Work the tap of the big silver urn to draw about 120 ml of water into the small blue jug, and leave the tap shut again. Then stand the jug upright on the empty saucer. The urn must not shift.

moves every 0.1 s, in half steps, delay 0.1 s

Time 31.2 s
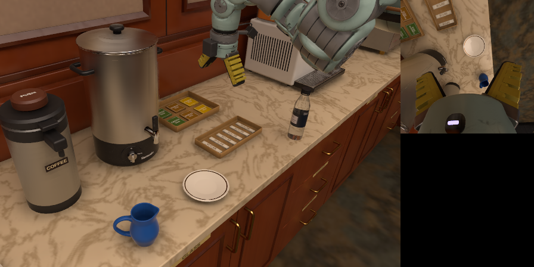C533 R518585449501600507565504424087e553539427

hold
R496504502506498502500
R490510505514494505500e505518490
R483516511524488505500e503526484
R477518515532486508500e505532476
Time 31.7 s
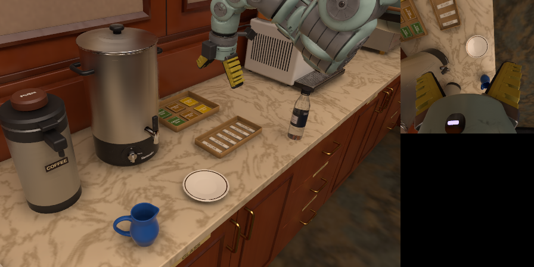C533 R517587450499599513567510427087e553540427

R475520513535484510500e510536471
R477518509533484510500e514534469
R477514509533480510500e514532469
R480510505534480508500e516530467
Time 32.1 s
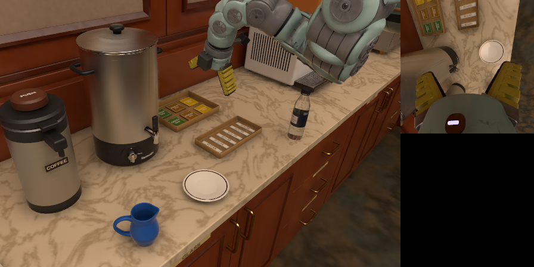C533 R512590452490593535574530440087e554547421

R482508501536480508500e518530465
R482506497534478506500e518530465
R482502493532476506500e520528465
R481502491532476504500e518528465
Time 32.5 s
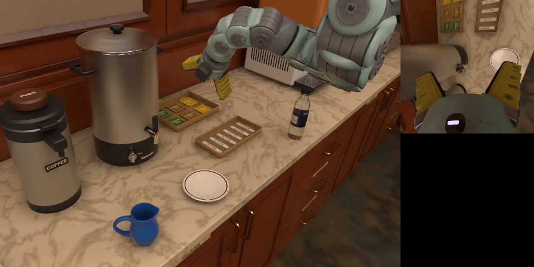C533 R508592452479582553580545460087e557553415

R481500487532476504500e518526465
R479500483532474504500e518526465
R481500479530474502500e518524465
R477500475528474502500e516526467
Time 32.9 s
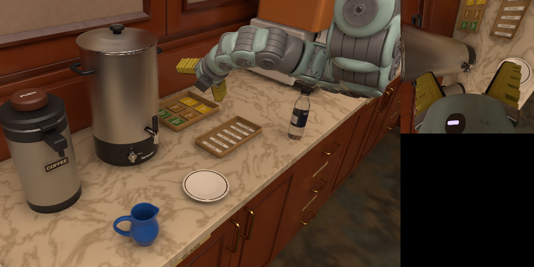C533 R504591449467568565583554486087e561558408

R478500473528474500500e516520473
R478500471528472500500e515514479
R476502467528472498500e517508483
R474502464526470498500
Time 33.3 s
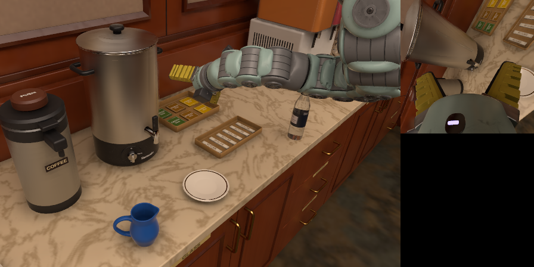C533 R499591443454555569583554513087e564562402

R474506458524468497500
R473506456524468497500
R473512452524470495500
R471512452522470493500
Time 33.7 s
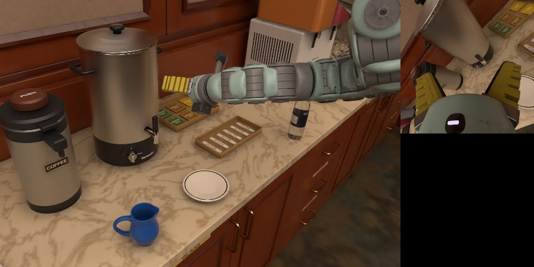C533 R494593434440544566578548540087e566564400

R473514452522468493500
R473518448520468493500
R473524442519468491500
R471524442519466491500
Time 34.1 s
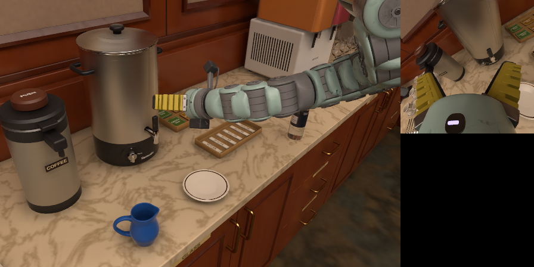C533 R489595426429538559571537560087e566566400

R475528442519466489500e495524490
R478532439517466489500e499530480
R480534435515466489500e497526482
R482538437515466487500e495518490
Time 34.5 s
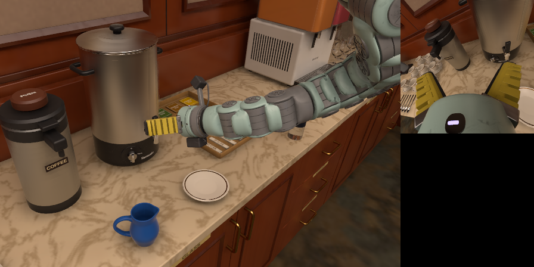C533 R484602412418536544554522581087e565571398

R486540437515466485500e497520486
R488542433513466485500e497520484
R494544436511466485500e495518486
R494544436511466485500e493512490
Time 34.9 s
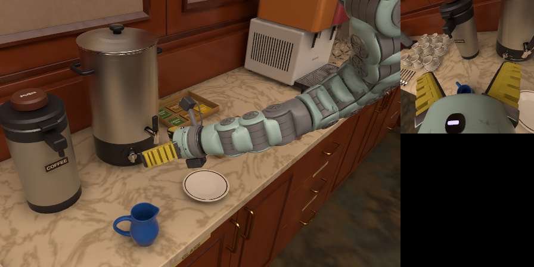C533 R481610399413540528534509594087e564576395

R497540446509472486500e490508495
R497530456507478488500e488504501
R501518476504486492500
R501508490
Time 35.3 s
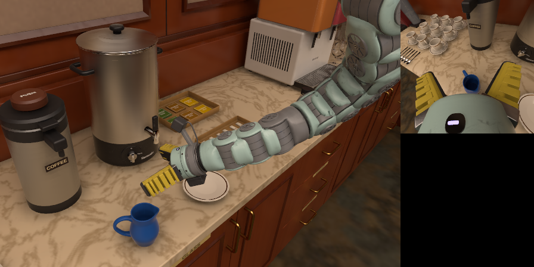C533 R480617389413546515517500599087e562578393

hold
hold
hold
hold
R500502500
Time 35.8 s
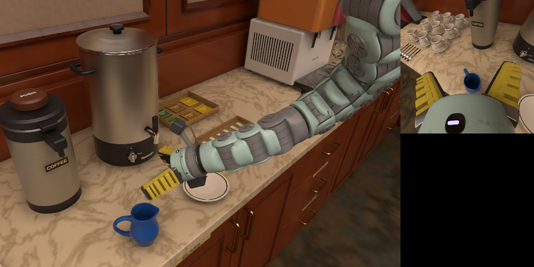C533 R480618388413547514516500599087e562578393

R500510500e500510502
R500526500e500524502
R502544502e500540500
R502554500e502550492
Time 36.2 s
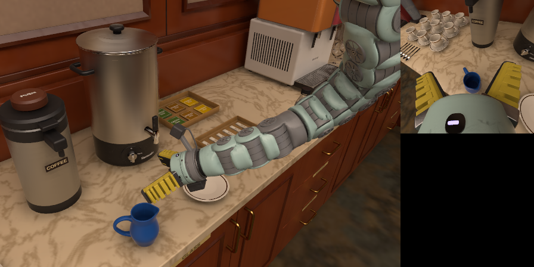C533 R480621388413547514516500599087e562580393

R500552500e502550494
R500548500e500548496
R500544500e500544500
R500542500e500542502
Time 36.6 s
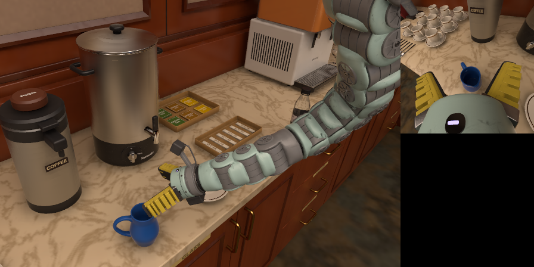C533 R480632389413547514516500599087e562591392

R500538498e500540504
R500530498e499534510
Re499520510
hold
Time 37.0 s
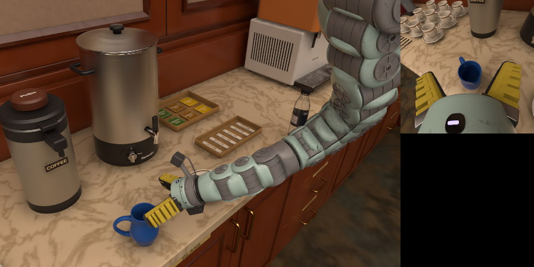C533 R481639388413547514516500599087e562599393

hold
hold
hold
hold
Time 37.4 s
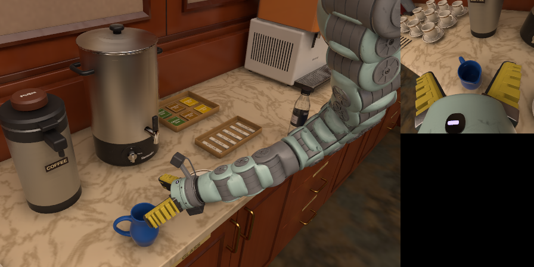C533 R480639388413547514516500599087e562599393

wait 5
R492524504
R484546503
R484550501
R486536501
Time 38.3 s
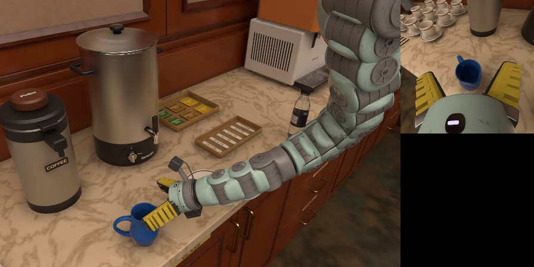C533 R479643389413546514516500599087e561602390

R490530501
R490532501
R490536499
R492540500e474508500
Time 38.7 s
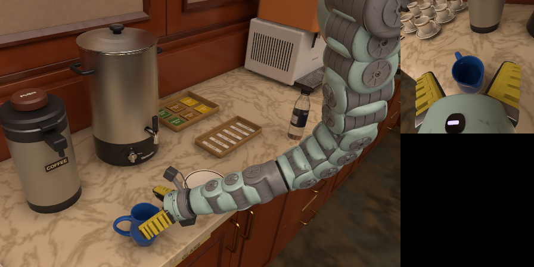C533 R476649389413546514516500599087e558607383

R488534497e471504510
Re480502507
hold
R502504500
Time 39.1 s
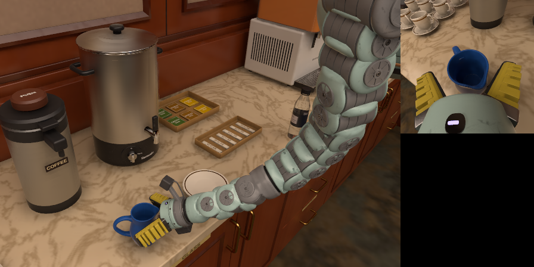C533 R474656389412546514516499599087e552608384

hold
hold
R500500500500500500460
R500500500500500500460
R500500500500500500460
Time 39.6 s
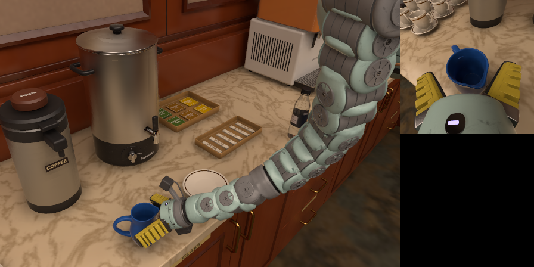C533 R474657389413547514516500599087e552608384

hold
R500500500500500500460
R500500500500500500460
R500500500500500500460
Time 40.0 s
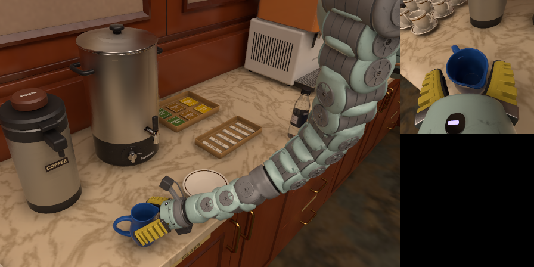C533 R474657389413547514516500599070e552608384

R500500500500500500460
R500500500500500500490
R500500500500500500490
R500500500500500500490
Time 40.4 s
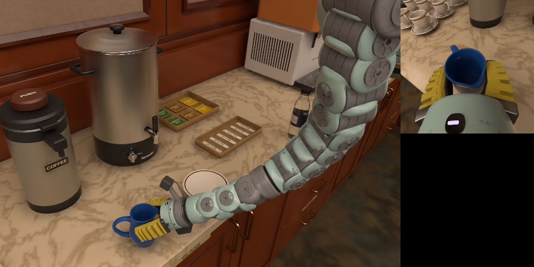C533 R474657389413547514516500599057e552608384

R500500500500500500490
hold
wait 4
R500490500
R500482500500500498500
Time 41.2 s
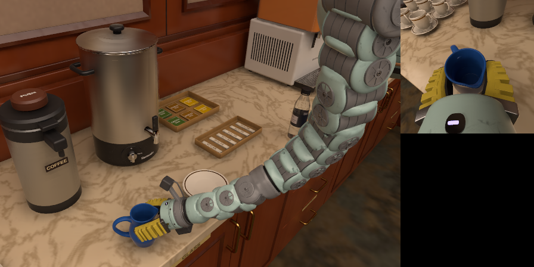C533 R474657389413547514516500599056e552608384

R498472502e517496485
R498464506500500502500e514492505
R502462508e512484533
R507456518e513474557
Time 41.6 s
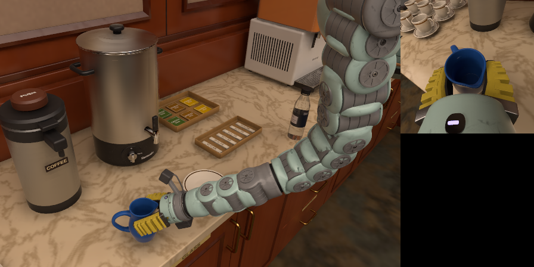C533 R475651390413547514517500599056e555607382

R505448524500496502500
R513450547500494500500
R520450573502492502500
R527452594502490502500
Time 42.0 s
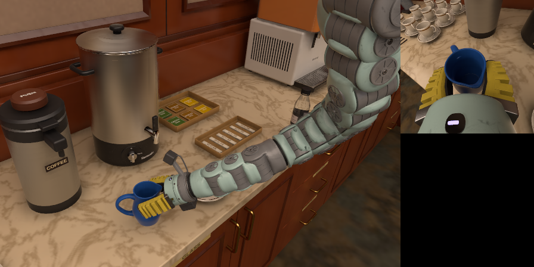C533 R477642396413548511512500599056e557600396

R528454598500488502500
R532456598500488502500
R534456598502490502500
R532454596502490502500
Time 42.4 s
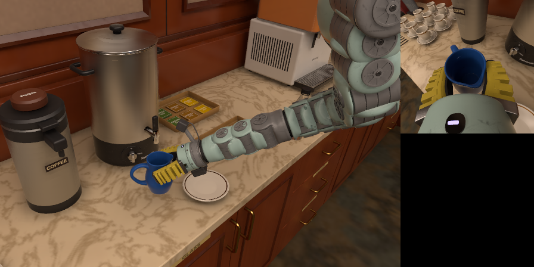C533 R483633415412547503504500600056e564590408

R530454598502488502500
R532454596500488500500e502484530
R530454596500488500500e492490532
R529458594500490500500e476490539
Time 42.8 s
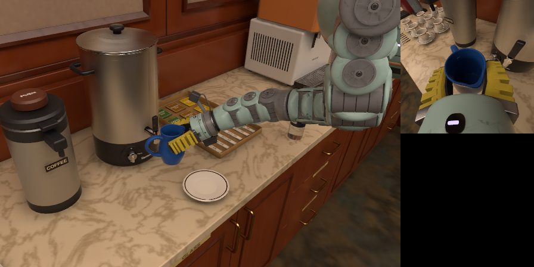C533 R489625432412547497496500600056e567585414

R523462591500490502500e465486544
R502472562500492502500
R476490529500494500500
R470502502
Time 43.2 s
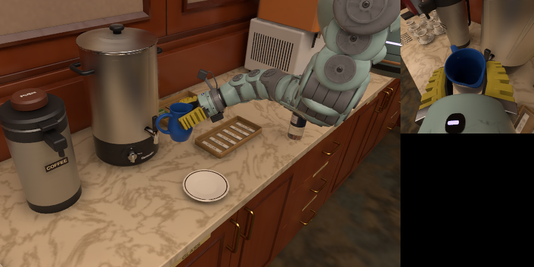C533 R493617450412547490489500599056e562582422

R482502497
hold
hold
hold
hold
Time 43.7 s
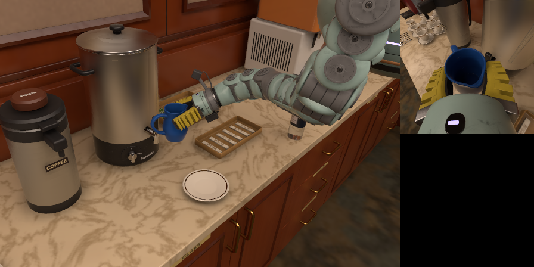C533 R490618450413547489488500599056e558582423

hold
R498498500
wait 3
R500500500
R500508500e502512498
R498524500e500528500
R500538502
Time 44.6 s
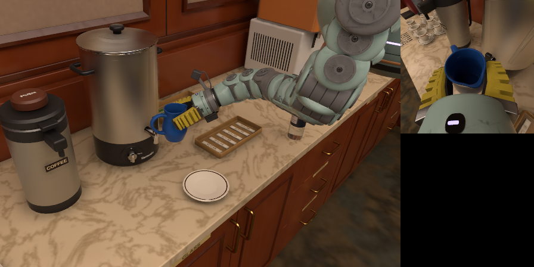C533 R490618450413547489488500599056e557583423

R502534502e498530500
R500520500e500522500
R500528500e504530500
R500538498e502536502
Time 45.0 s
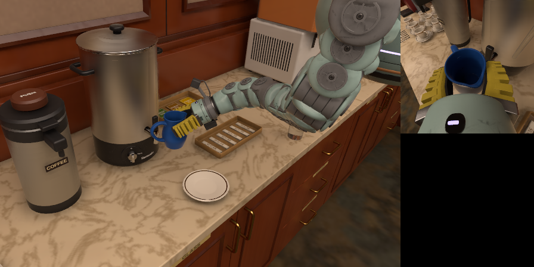C533 R490624450412547489488500599056e557589422

R500544500e500544500
R500544500e502546500
R500546502e500548500
R500542502e500546498
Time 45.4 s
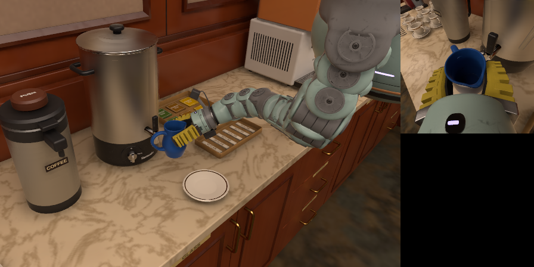C533 R490632450412547489488500599056e557597422

R500538502e500542500
R500542500e502544500
R500544498e502546500
R500536500e506544500
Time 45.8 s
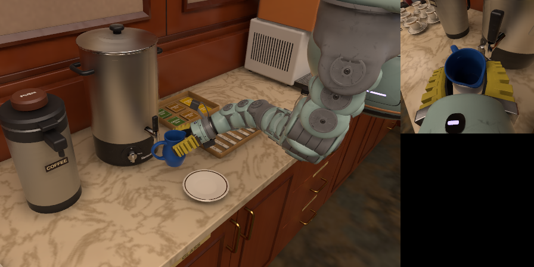C533 R490642450413547489488500599056e557606423

R500522500e506530500
Re502512500
hold
hold
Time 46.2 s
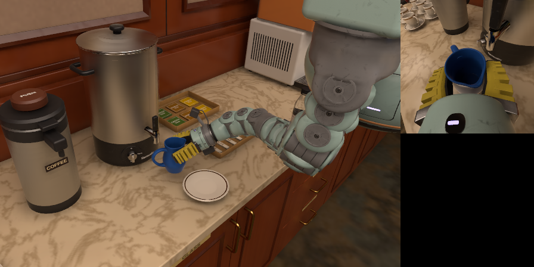C533 R490647450412547489488500599056e557612423

hold
hold
R496504502492500494500
R494510502485502483500
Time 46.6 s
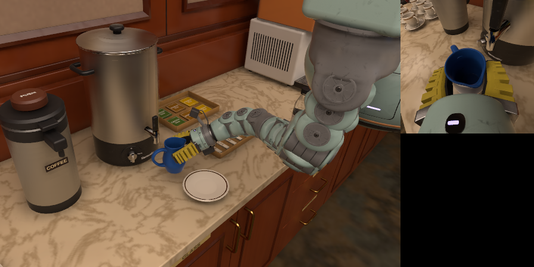C533 R490648450412547489488500599056e557612423

R490514503481502475500
R490518505480500471500e449478521
R488518507476500471500e435476522
R486516507476502471500e425468522
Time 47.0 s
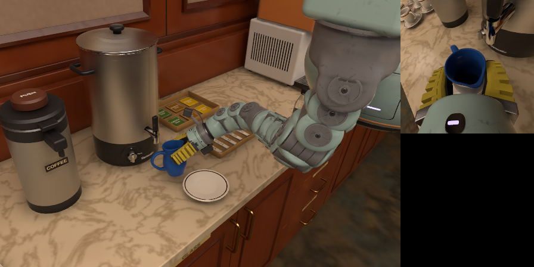C533 R489651451421558484490514599056e550609425

R484516507479502475500e420462523
R481514509485500479500
R477508515491498487500
R475502523
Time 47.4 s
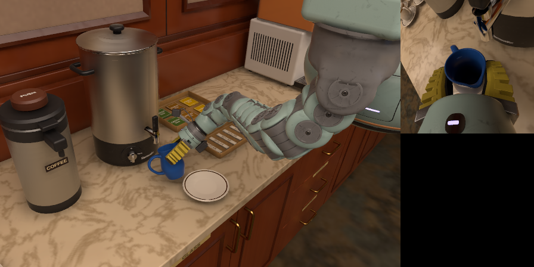C533 R485654452431568475495530595056e535602430

R472500526
R475500525504500502500
R481498521511500511500
R491500514517502519500
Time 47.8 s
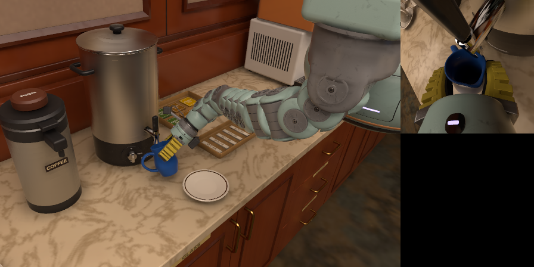C533 R480655456433569473495531595056e529598438

R494502508521502525500
R494502506522500529500
R494502508524500531500
R493500510524502529500
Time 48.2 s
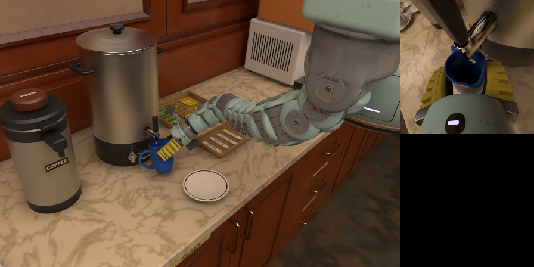C533 R478655459423561483491517598056e534606434

R496502506519502523500
R496502504513500517500
R498500504507500510500
R500498504504500504500
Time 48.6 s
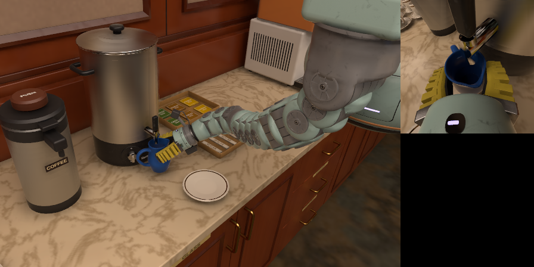C533 R477656460414550490490503599056e538612432

hold
hold
R498500500
R498504500
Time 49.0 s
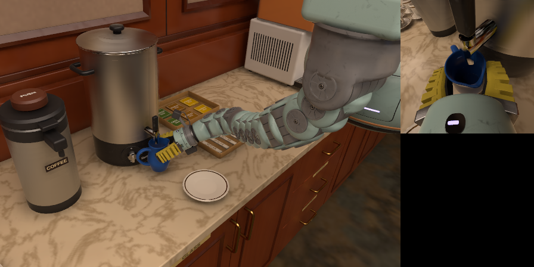C533 R477656460412547491490500599056e539613432

R500508500
R500512500
R500512500
R500510500
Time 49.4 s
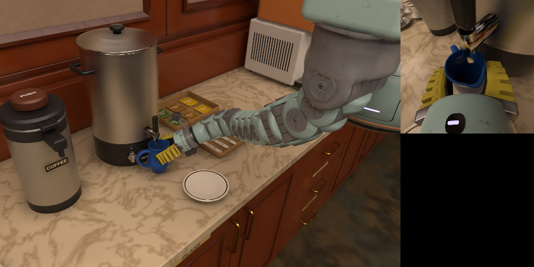C533 R476657460412547491490500599056e538612433

R502498500
hold
R500498498
hold
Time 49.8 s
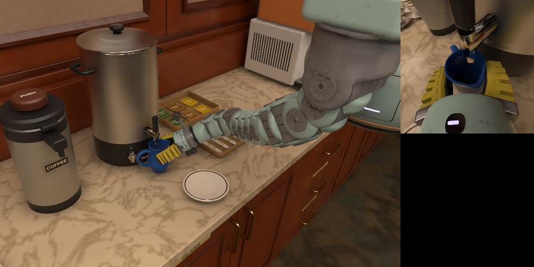C533 R477657460412547491490500599056e538612433

hold
hold
R500500500500500500518
hold
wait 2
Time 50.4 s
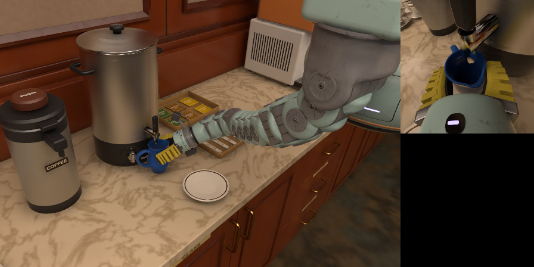C533 R476657460412547491490500599056e538612433

hold
hold
hold
hold
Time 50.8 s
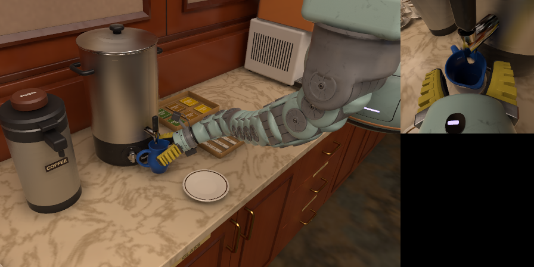C533 R476657460412547491490500599073e538612433

R504492502
R514468503
R522448505500504500500
R520438503498510496500
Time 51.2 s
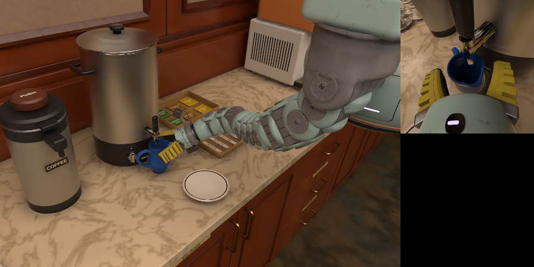C533 R478653461413548491490500600073e540613432

R512440503495516490500
R500450500493522484500
R494460502493528482500
R490470501493532480500
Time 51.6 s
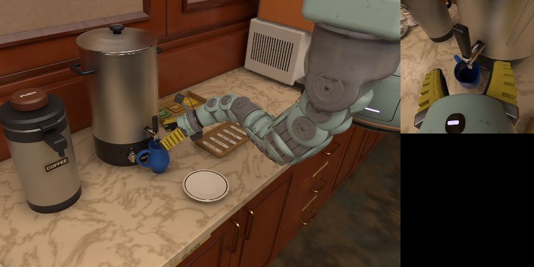C533 R480643461416554499500502600073e547611428

R486472501495532480500
R486474501495530480500
R486474499493530480500
R488474501493532480500
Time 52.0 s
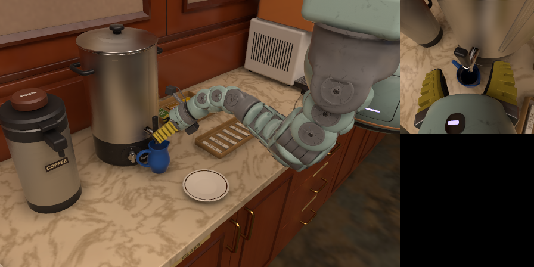C533 R478637461427566514522504598073e546605426

R486474501495530480500
R488476501495530480500
R490478501495528482500
R490482499495522484500
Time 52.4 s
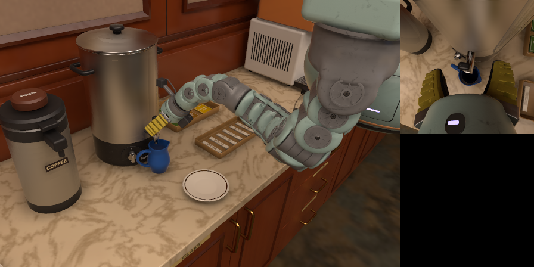C533 R475632461443578527545502589073e540596425

R494488500497514488500
Re482520505
hold
hold
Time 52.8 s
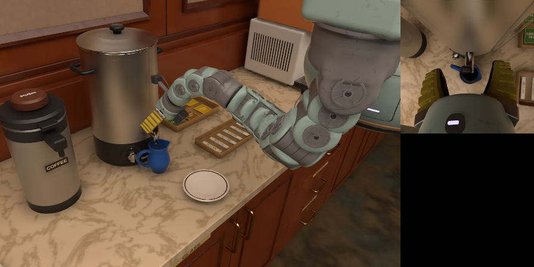C533 R475630461452582530553500585073e534594425

hold
hold
hold
R498500500500500500460
R500500500500500500460
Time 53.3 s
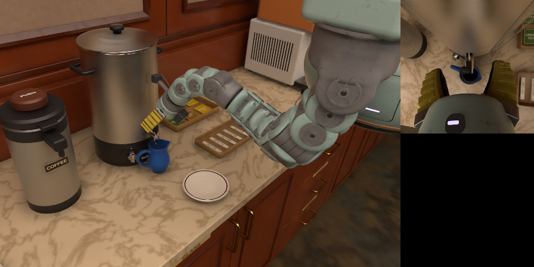C533 R474630462451582530553500585073e534596425

R500500500500500500460
hold
R500500500500500500460
R500500498500500500460
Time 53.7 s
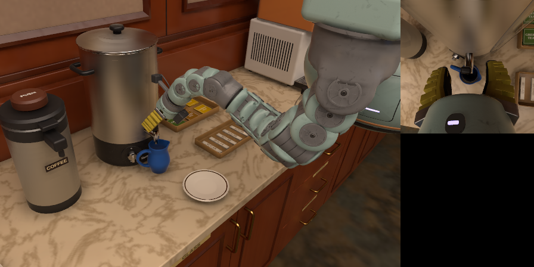C533 R474630462451582531553500585056e534596425

R500500498500500500460
R500500500500500500460
R500498502500500500465
hold
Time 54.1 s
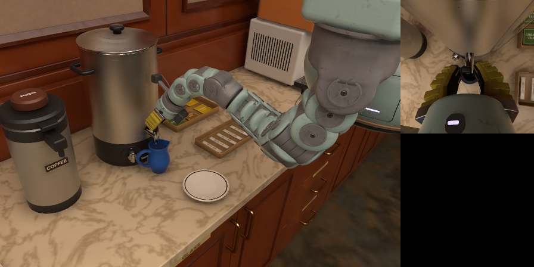C533 R474630462451582531553500585022e534596425

hold
R498500500
hold
hold
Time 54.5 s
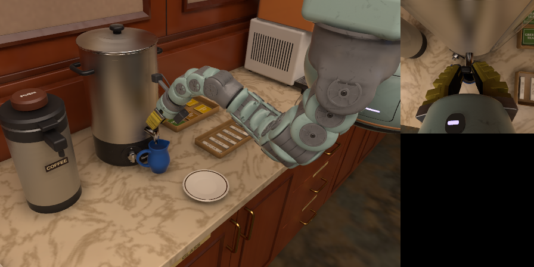C533 R475629461451582531553500585016e534595425

hold
R502504498509500513500
R508504494521500523500e553542483
R515506491526500530500e566550476
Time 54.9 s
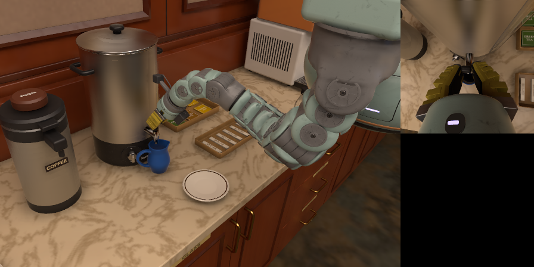C533 R475629461447577534553499585015e536596425

R515508491526502530500e562544472
R515510491524500527500e558536471
R515512491524500527500
R514514493524500527500
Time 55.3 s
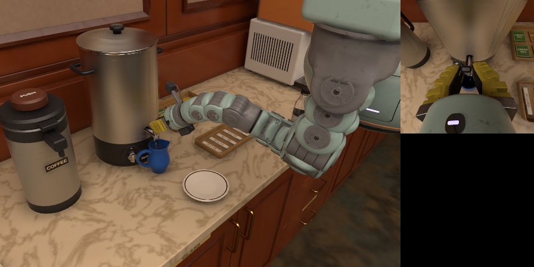C533 R477631459433557547554494584015e549605419

R512516493525500525500
R510516495523500523500
R510516495519500519500
R508514496513500513500
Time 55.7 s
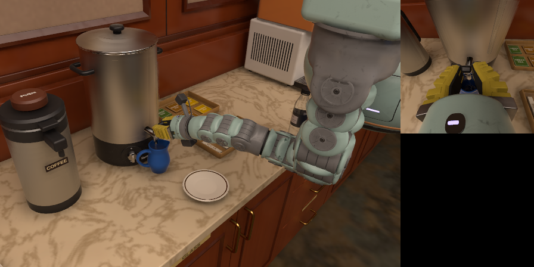C533 R479633457424534555555490583015e555615412

R506512498510500509500
hold
R502508500
hold
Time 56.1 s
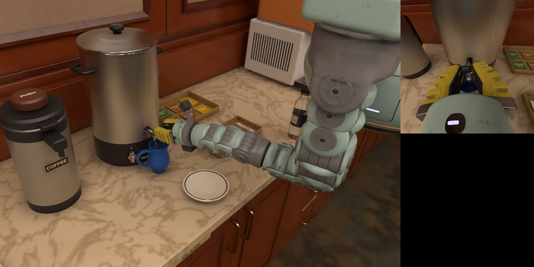C533 R480634456422526557556489582015e556621407

hold
hold
hold
hold
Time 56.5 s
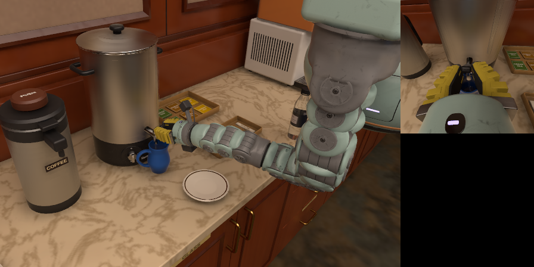C533 R480634456422526557556489582015e556621407

hold
hold
hold
hold
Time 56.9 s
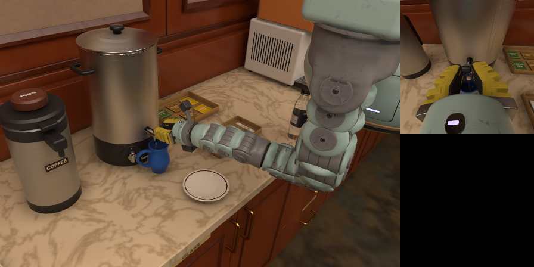C533 R480634456422526557556489582015e556621407

hold
hold
hold
hold
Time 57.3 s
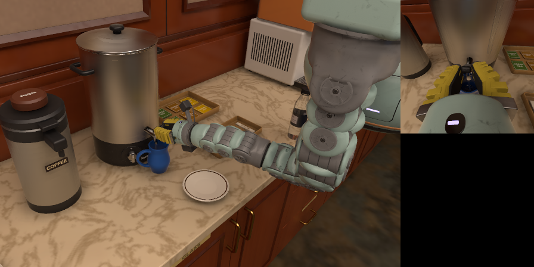C533 R480634456422526557556489582015e556621407

hold
hold
hold
hold
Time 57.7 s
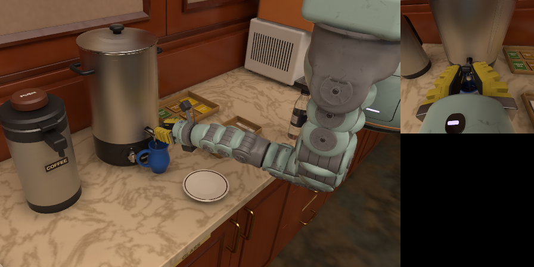C533 R480634456422526557556489582015e556621407

hold
hold
hold
hold
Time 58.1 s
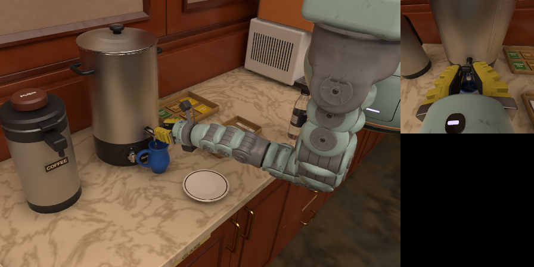C533 R480634456422526557556489582015e556621407

hold
hold
hold
hold
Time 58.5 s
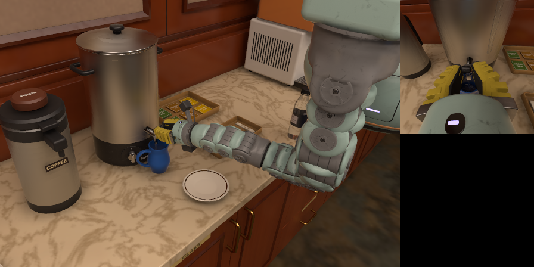C533 R480634456422526557556489582015e556621407

hold
hold
hold
hold
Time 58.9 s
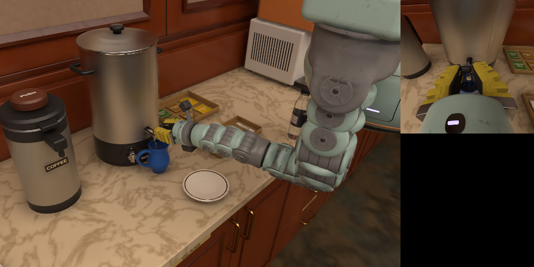C533 R480634456422526557556489582015e556621407

hold
hold
hold
hold
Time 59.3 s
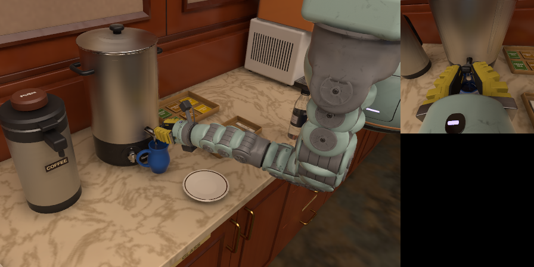C533 R480634456422526557556489582015e556621407

hold
hold
hold
hold
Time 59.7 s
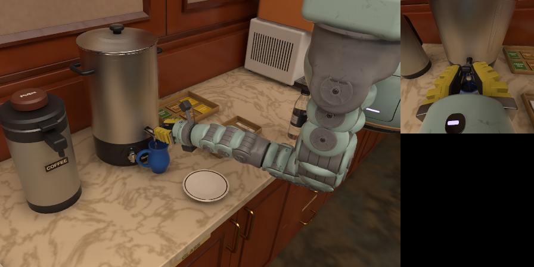C533 R480634456422526557556489582015e556621407

hold
hold
hold
hold
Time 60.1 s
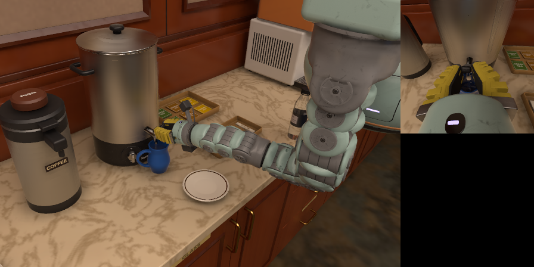C533 R480634456422526557556489582015e556621407

hold
hold
hold
hold
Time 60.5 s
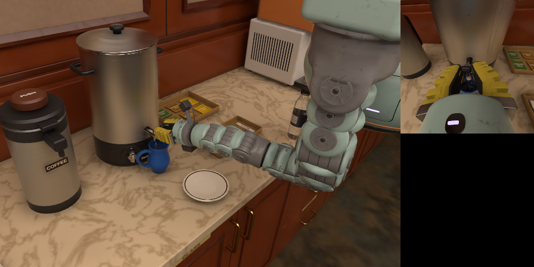C533 R480634456422526557556489582015e556621407

hold
hold
hold
hold
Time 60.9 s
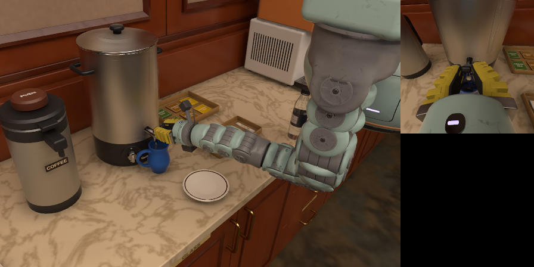C533 R480634456422526557556489582015e556621407

hold
hold
hold
hold
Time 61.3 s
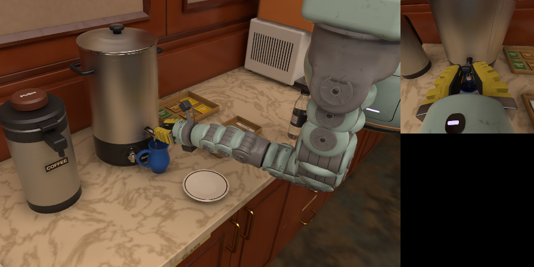C533 R480634456422526557556489582015e556621407

hold
R500504502
R498498506489500489500
R496492508479500479500e494450540
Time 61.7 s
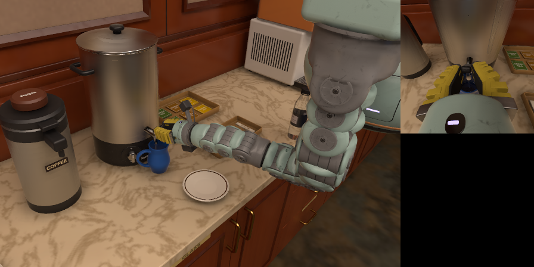C533 R480634456422527557556489582015e556621407

R493488512474500472500e485436547
R491488512474498470500e475440545
R491490514474498470500e464452540
R489490513474498470500e456462533
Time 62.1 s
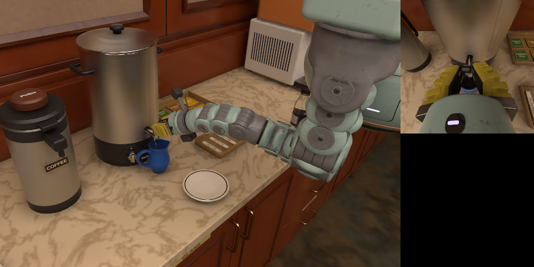C533 R478631458430551549554494584015e553610416

R489492513474500470500
R489494513476498471500
R489498511478498473500
R489500511477498475500
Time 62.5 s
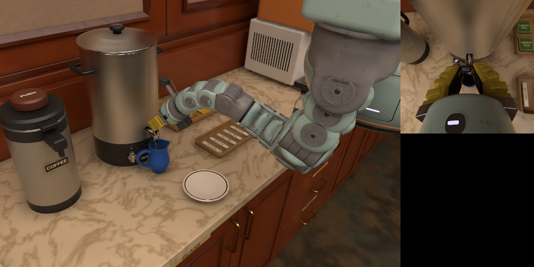C533 R476630460441571539554498584015e542602422

R490502507481498479500
R492502506485498483500
hold
hold
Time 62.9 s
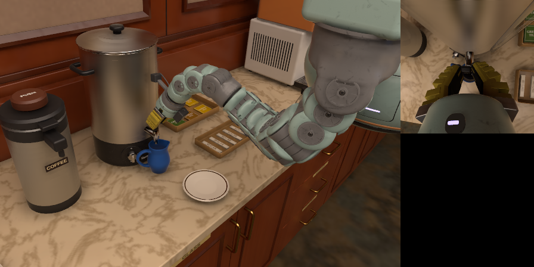C533 R475629462454585527553501585016e532595426

hold
R500500502500500500500
hold
R498500502
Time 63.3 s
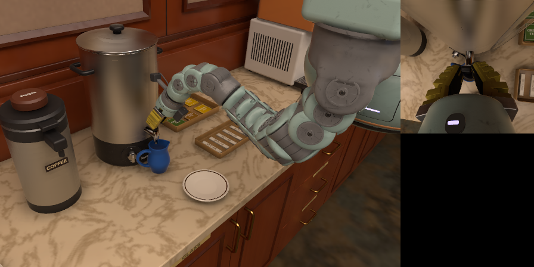C533 R475629461455585527553502585016e531595426

hold
R500500500500500500500
hold
hold
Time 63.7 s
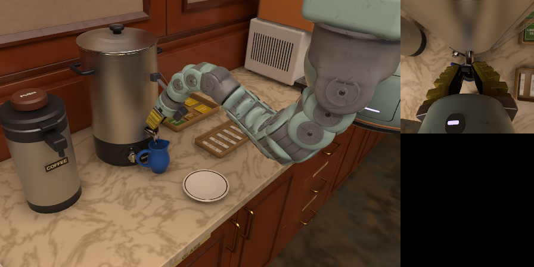C533 R475629461455585527553501585015e531595426

hold
R500500500500500500500
hold
hold
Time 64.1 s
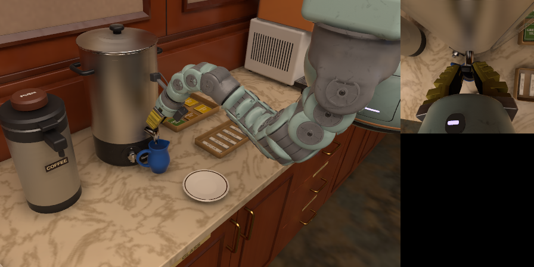C533 R475629461455585527554501584015e531595426

hold
R500500500500500500540
R496502502500498502540
R494504504500498502540
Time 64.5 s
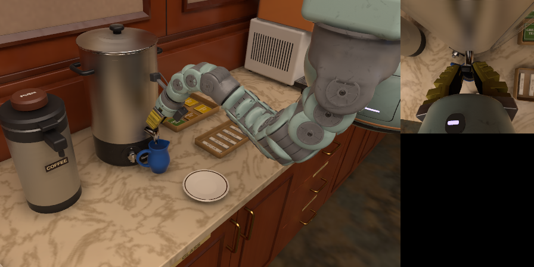C533 R475629461456585528554501584015e531595426

R492504504500498502540
R494502502500500500540
R500500500500500500540
R502500502500500500540
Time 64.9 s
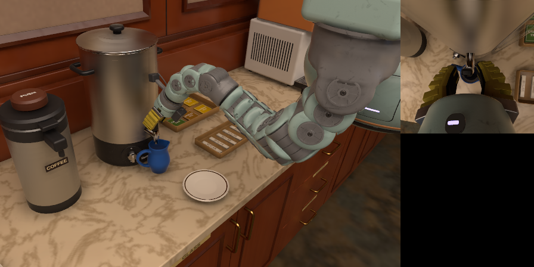C533 R474629462455585527553501585039e530595426

hold
R500500500
hold
hold
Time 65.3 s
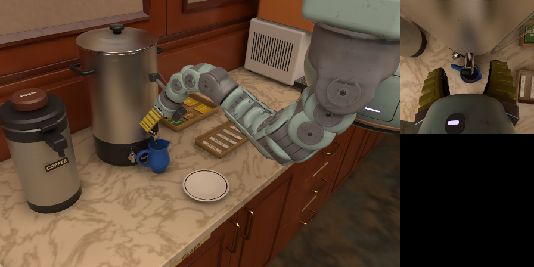C533 R474629462454585527553501585073e530595426

hold
hold
hold
hold
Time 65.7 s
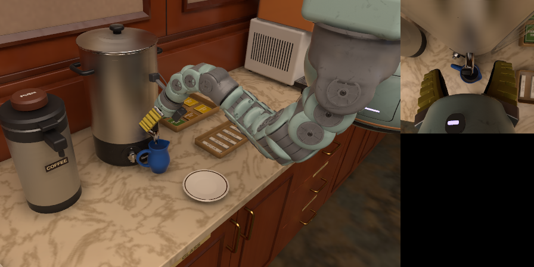C533 R474629462455585527553501585076e530595426

hold
R502500500
R519506489504500502500
R539514478506500506500
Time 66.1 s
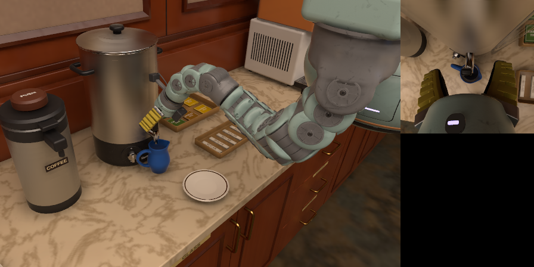C533 R474629462454585527553501585076e530595426

R548526475505492510500
R541532480507482516500
R529536492507476520500
R518534499505472522500
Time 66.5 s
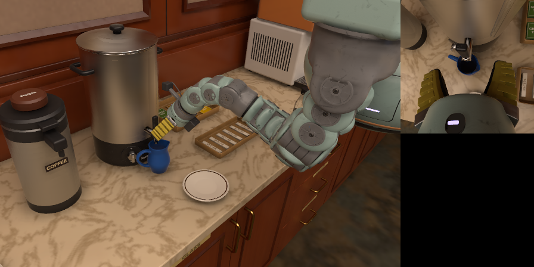C533 R482634457445579528546501589076e544600424

R510532507505470522500
R506530508507470522500
R508532508507470522500
R506532508507470522500
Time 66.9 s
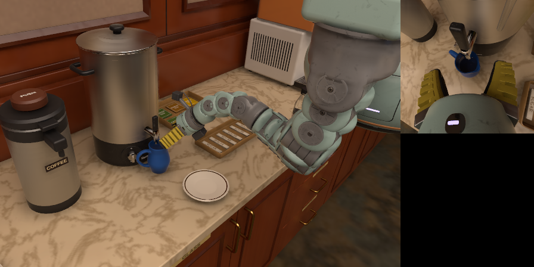C533 R484641458429569517527504596076e552608423

R506532508507470522500
R504532506507470520500
R506530506507470520500
R504528508507472518500
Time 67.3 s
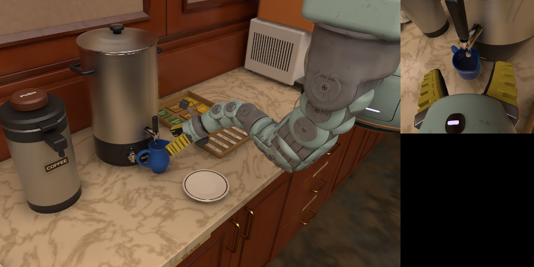C533 R485648460417556503505503600076e551615424

R504524504505476514500
R502514502505482510500
R502508500504490506500
hold
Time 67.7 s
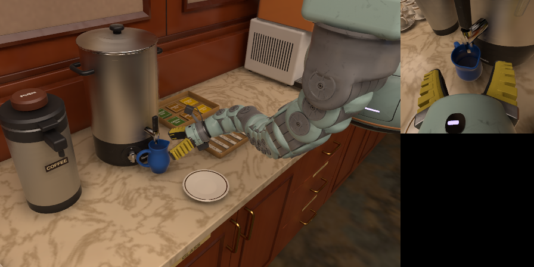C533 R486652461412547491490500600076e548615430

hold
hold
hold
hold
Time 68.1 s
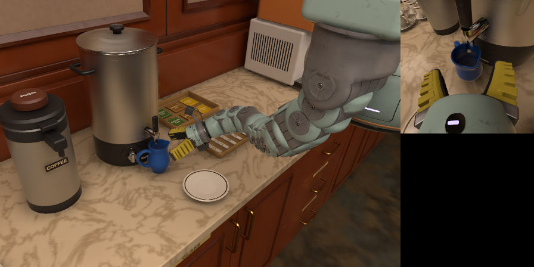C533 R486652461412547491490500599076e548615430

R502502500
hold
hold
hold
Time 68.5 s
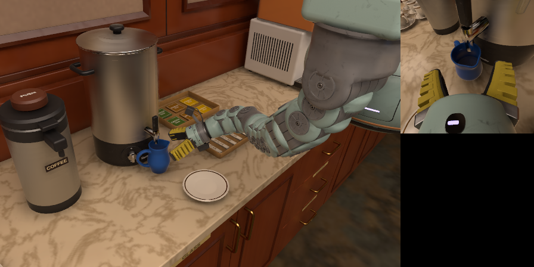C533 R486652461412547491490500599076e548615430

R478512499
R456524495
R446526495
R456520495
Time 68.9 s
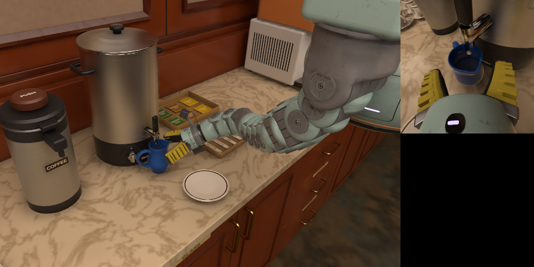C533 R481655461412546491490500599076e544614431

R476514497500500498500
hold
hold
hold
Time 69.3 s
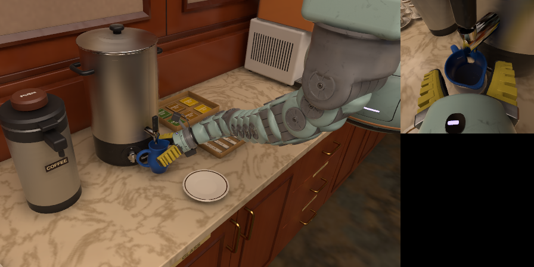C533 R476658460412547491490500599076e537612433

R500500500500500500460
R500500500500500500460
R500500500500500500460
hold
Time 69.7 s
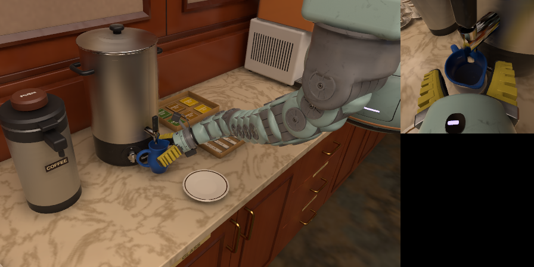C533 R476658460412547491490500599076e538612433

hold
R500500500500500500460
R500500500500500500460
R500500500500500500460
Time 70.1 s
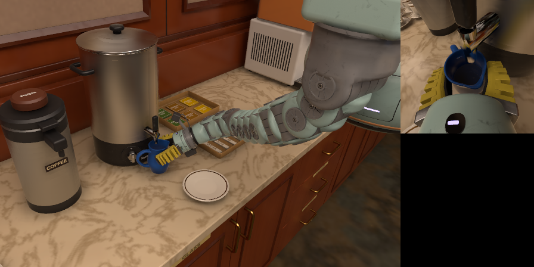C533 R476658460412547491490500599058e537612433

R500502500500500500490
R500502500500500500490
R500502500500500500490
hold
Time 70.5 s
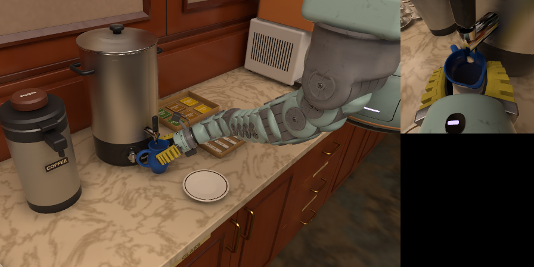C533 R476658460412547491490500599057e538611433

hold
hold
hold
hold
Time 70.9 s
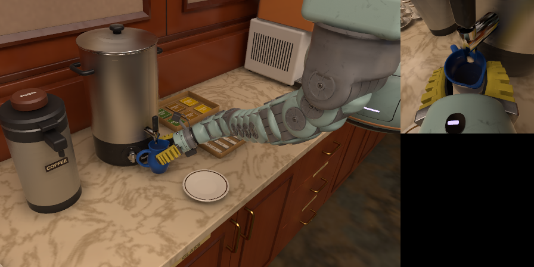C533 R476658460412547491490500599057e538611434

hold
Re508510498
hold
hold
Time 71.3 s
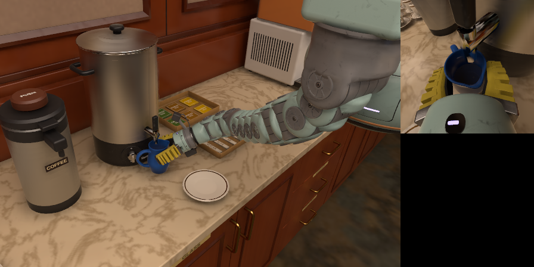C533 R476658460412546491490500599057e538612434

R500496500500500498500
R502490498496500496500
R502486498491500489500
R502488498485500483500
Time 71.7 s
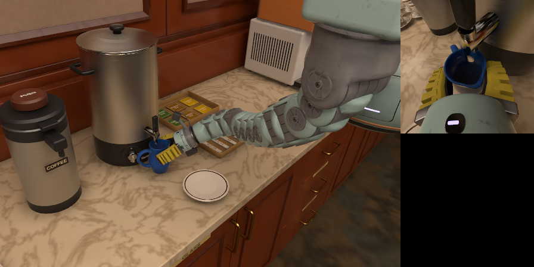C533 R477657460413549490490502599057e539613433

R504490498481500477500
R506494494478500473500
R506496492478500473500
R506498492478500473500e469458522
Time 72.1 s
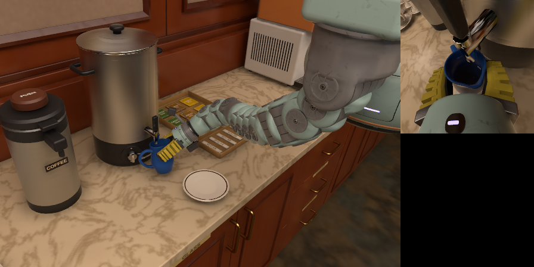C533 R478656459423561482491518598057e536609434

R509496490481498477500e477466519
R515496487485498483500
R523498483490500491500
R529498480
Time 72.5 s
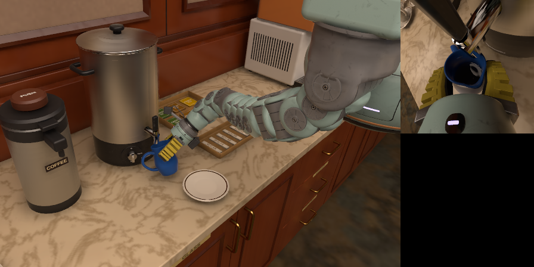C533 R480655457432569475494530595057e532602437

R531496476502500502500
R532490474506500506500
R525486479511500515500
R521482483517500523500
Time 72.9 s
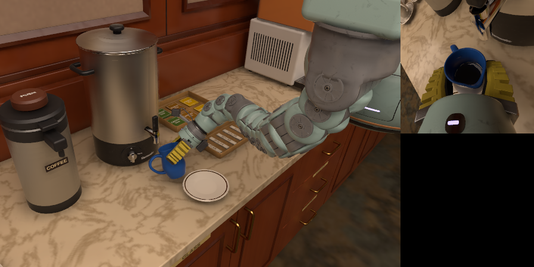C533 R487654452431569476495527596057e542609431

R521480485520500529500
R525478483520500531500
R535480480520500529500
R551482477521500525500
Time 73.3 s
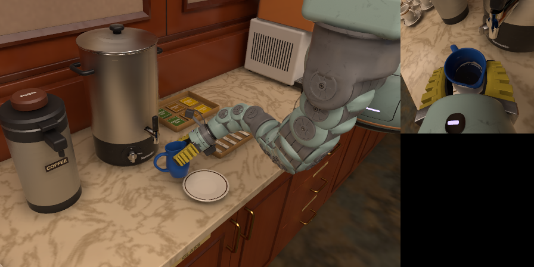C533 R492650448419557486491512599057e555616423

R568490470515498519500
R580492469509498513500
R582498471504500506500
R580504471502500504500e557510455
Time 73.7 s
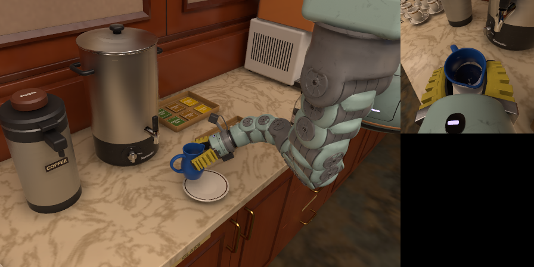C533 R506648442413548491490501599057e570620413

R559516479
R531528490
R508526496
R502512498500498500500
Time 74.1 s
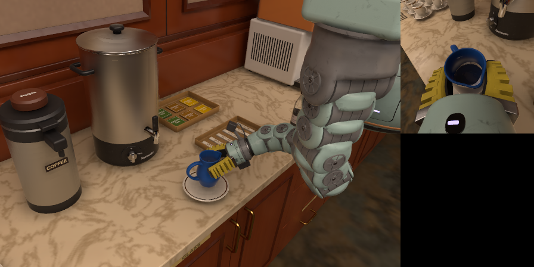C533 R516652438412547491490500599057e578622406

R500502500
hold
hold
R500502500
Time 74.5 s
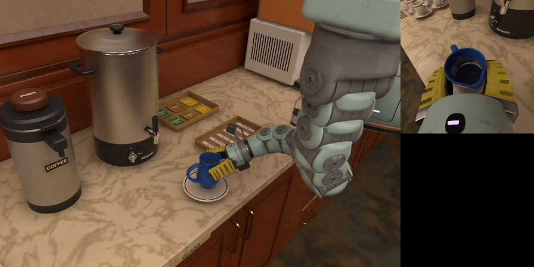C533 R516652438412547490489500599057e578623406

R498506502
R496510502
R496510502
R498510500
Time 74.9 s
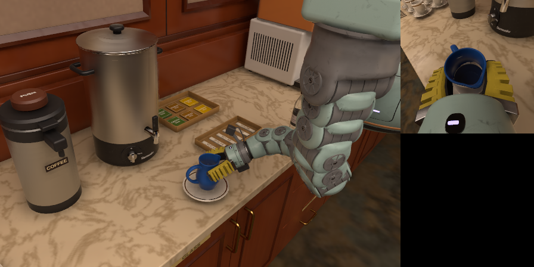C533 R515654438412547490489500599057e577624407

R498510500
R498510500
R500498500
hold
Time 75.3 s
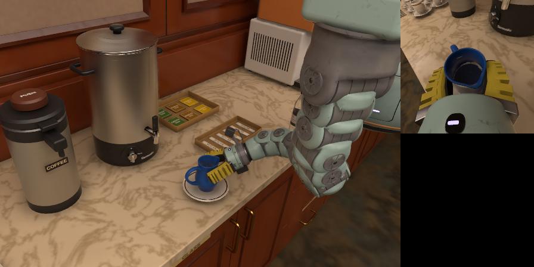C533 R515656438412546490489500599057e576624407

hold
hold
hold
hold
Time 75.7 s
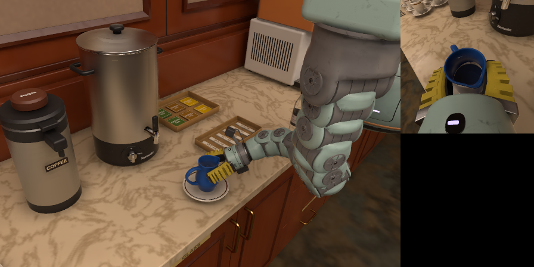C533 R515655438412547490489500599057e576624407

R500498502500500500524
R500500502
hold
hold
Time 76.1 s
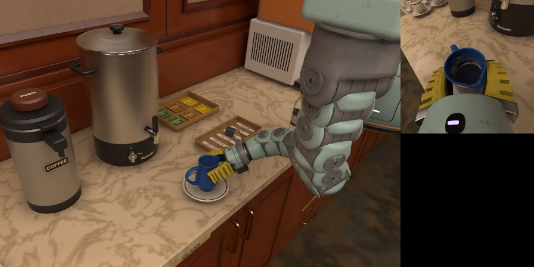C533 R515655438412547490489500599057e576624407

hold
hold
hold
hold
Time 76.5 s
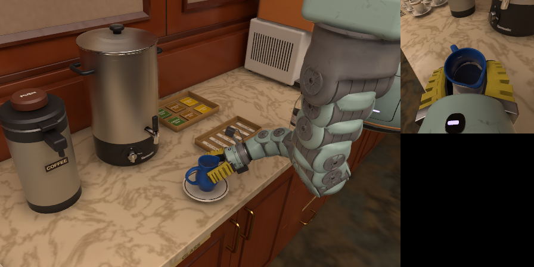C533 R515655438412547490489500599058e576624407

hold
hold
hold
R514492501500502500500
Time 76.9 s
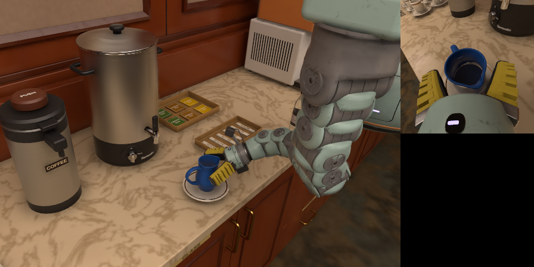C533 R515655438412547490489500599079e576624407

R538480504
R556464505
R560446506502500500500e552462501
R552430505e556446503
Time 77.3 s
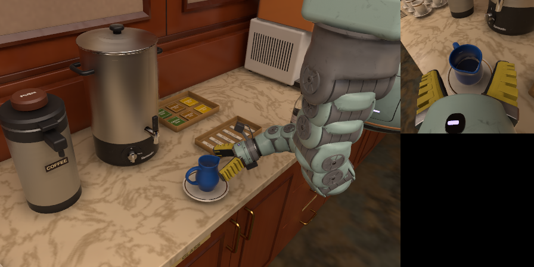C533 R523650439412547491490500600079e581622406

R546418505e552438505
R534422504
R524438503
R514462503
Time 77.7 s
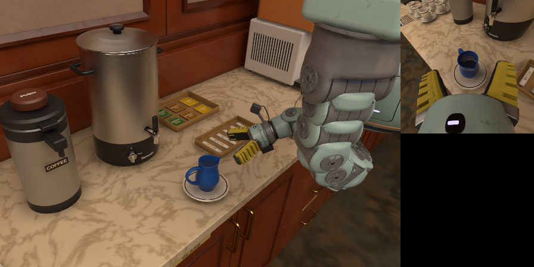C533 R531635440412548492490499600079e591611406

R508482502
hold
hold
hold
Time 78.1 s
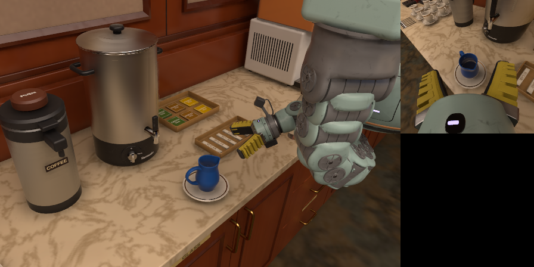C533 R533632440412547491490500599079e593608407

hold
hold
hold
hold
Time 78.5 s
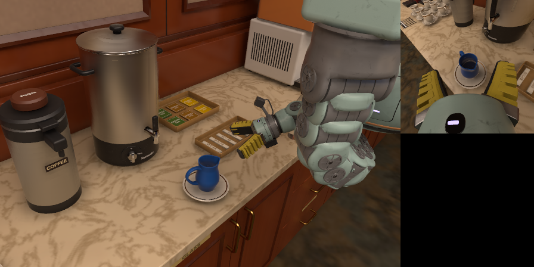C533 R533632440412547491490500599079e593608407

hold
hold
hold
hold
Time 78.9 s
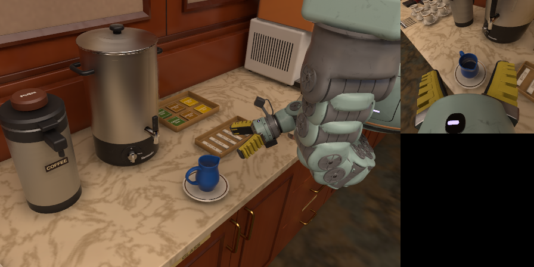C533 R533632440412547491490500599079e593608407

hold
hold
hold
hold
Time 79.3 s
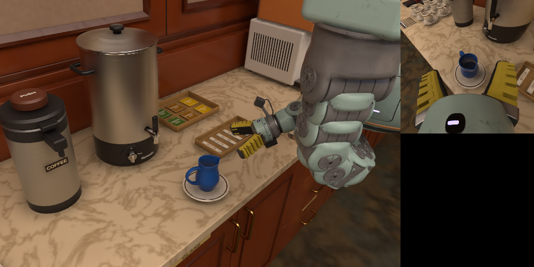C533 R533632440412547491490500599079e593608407

done
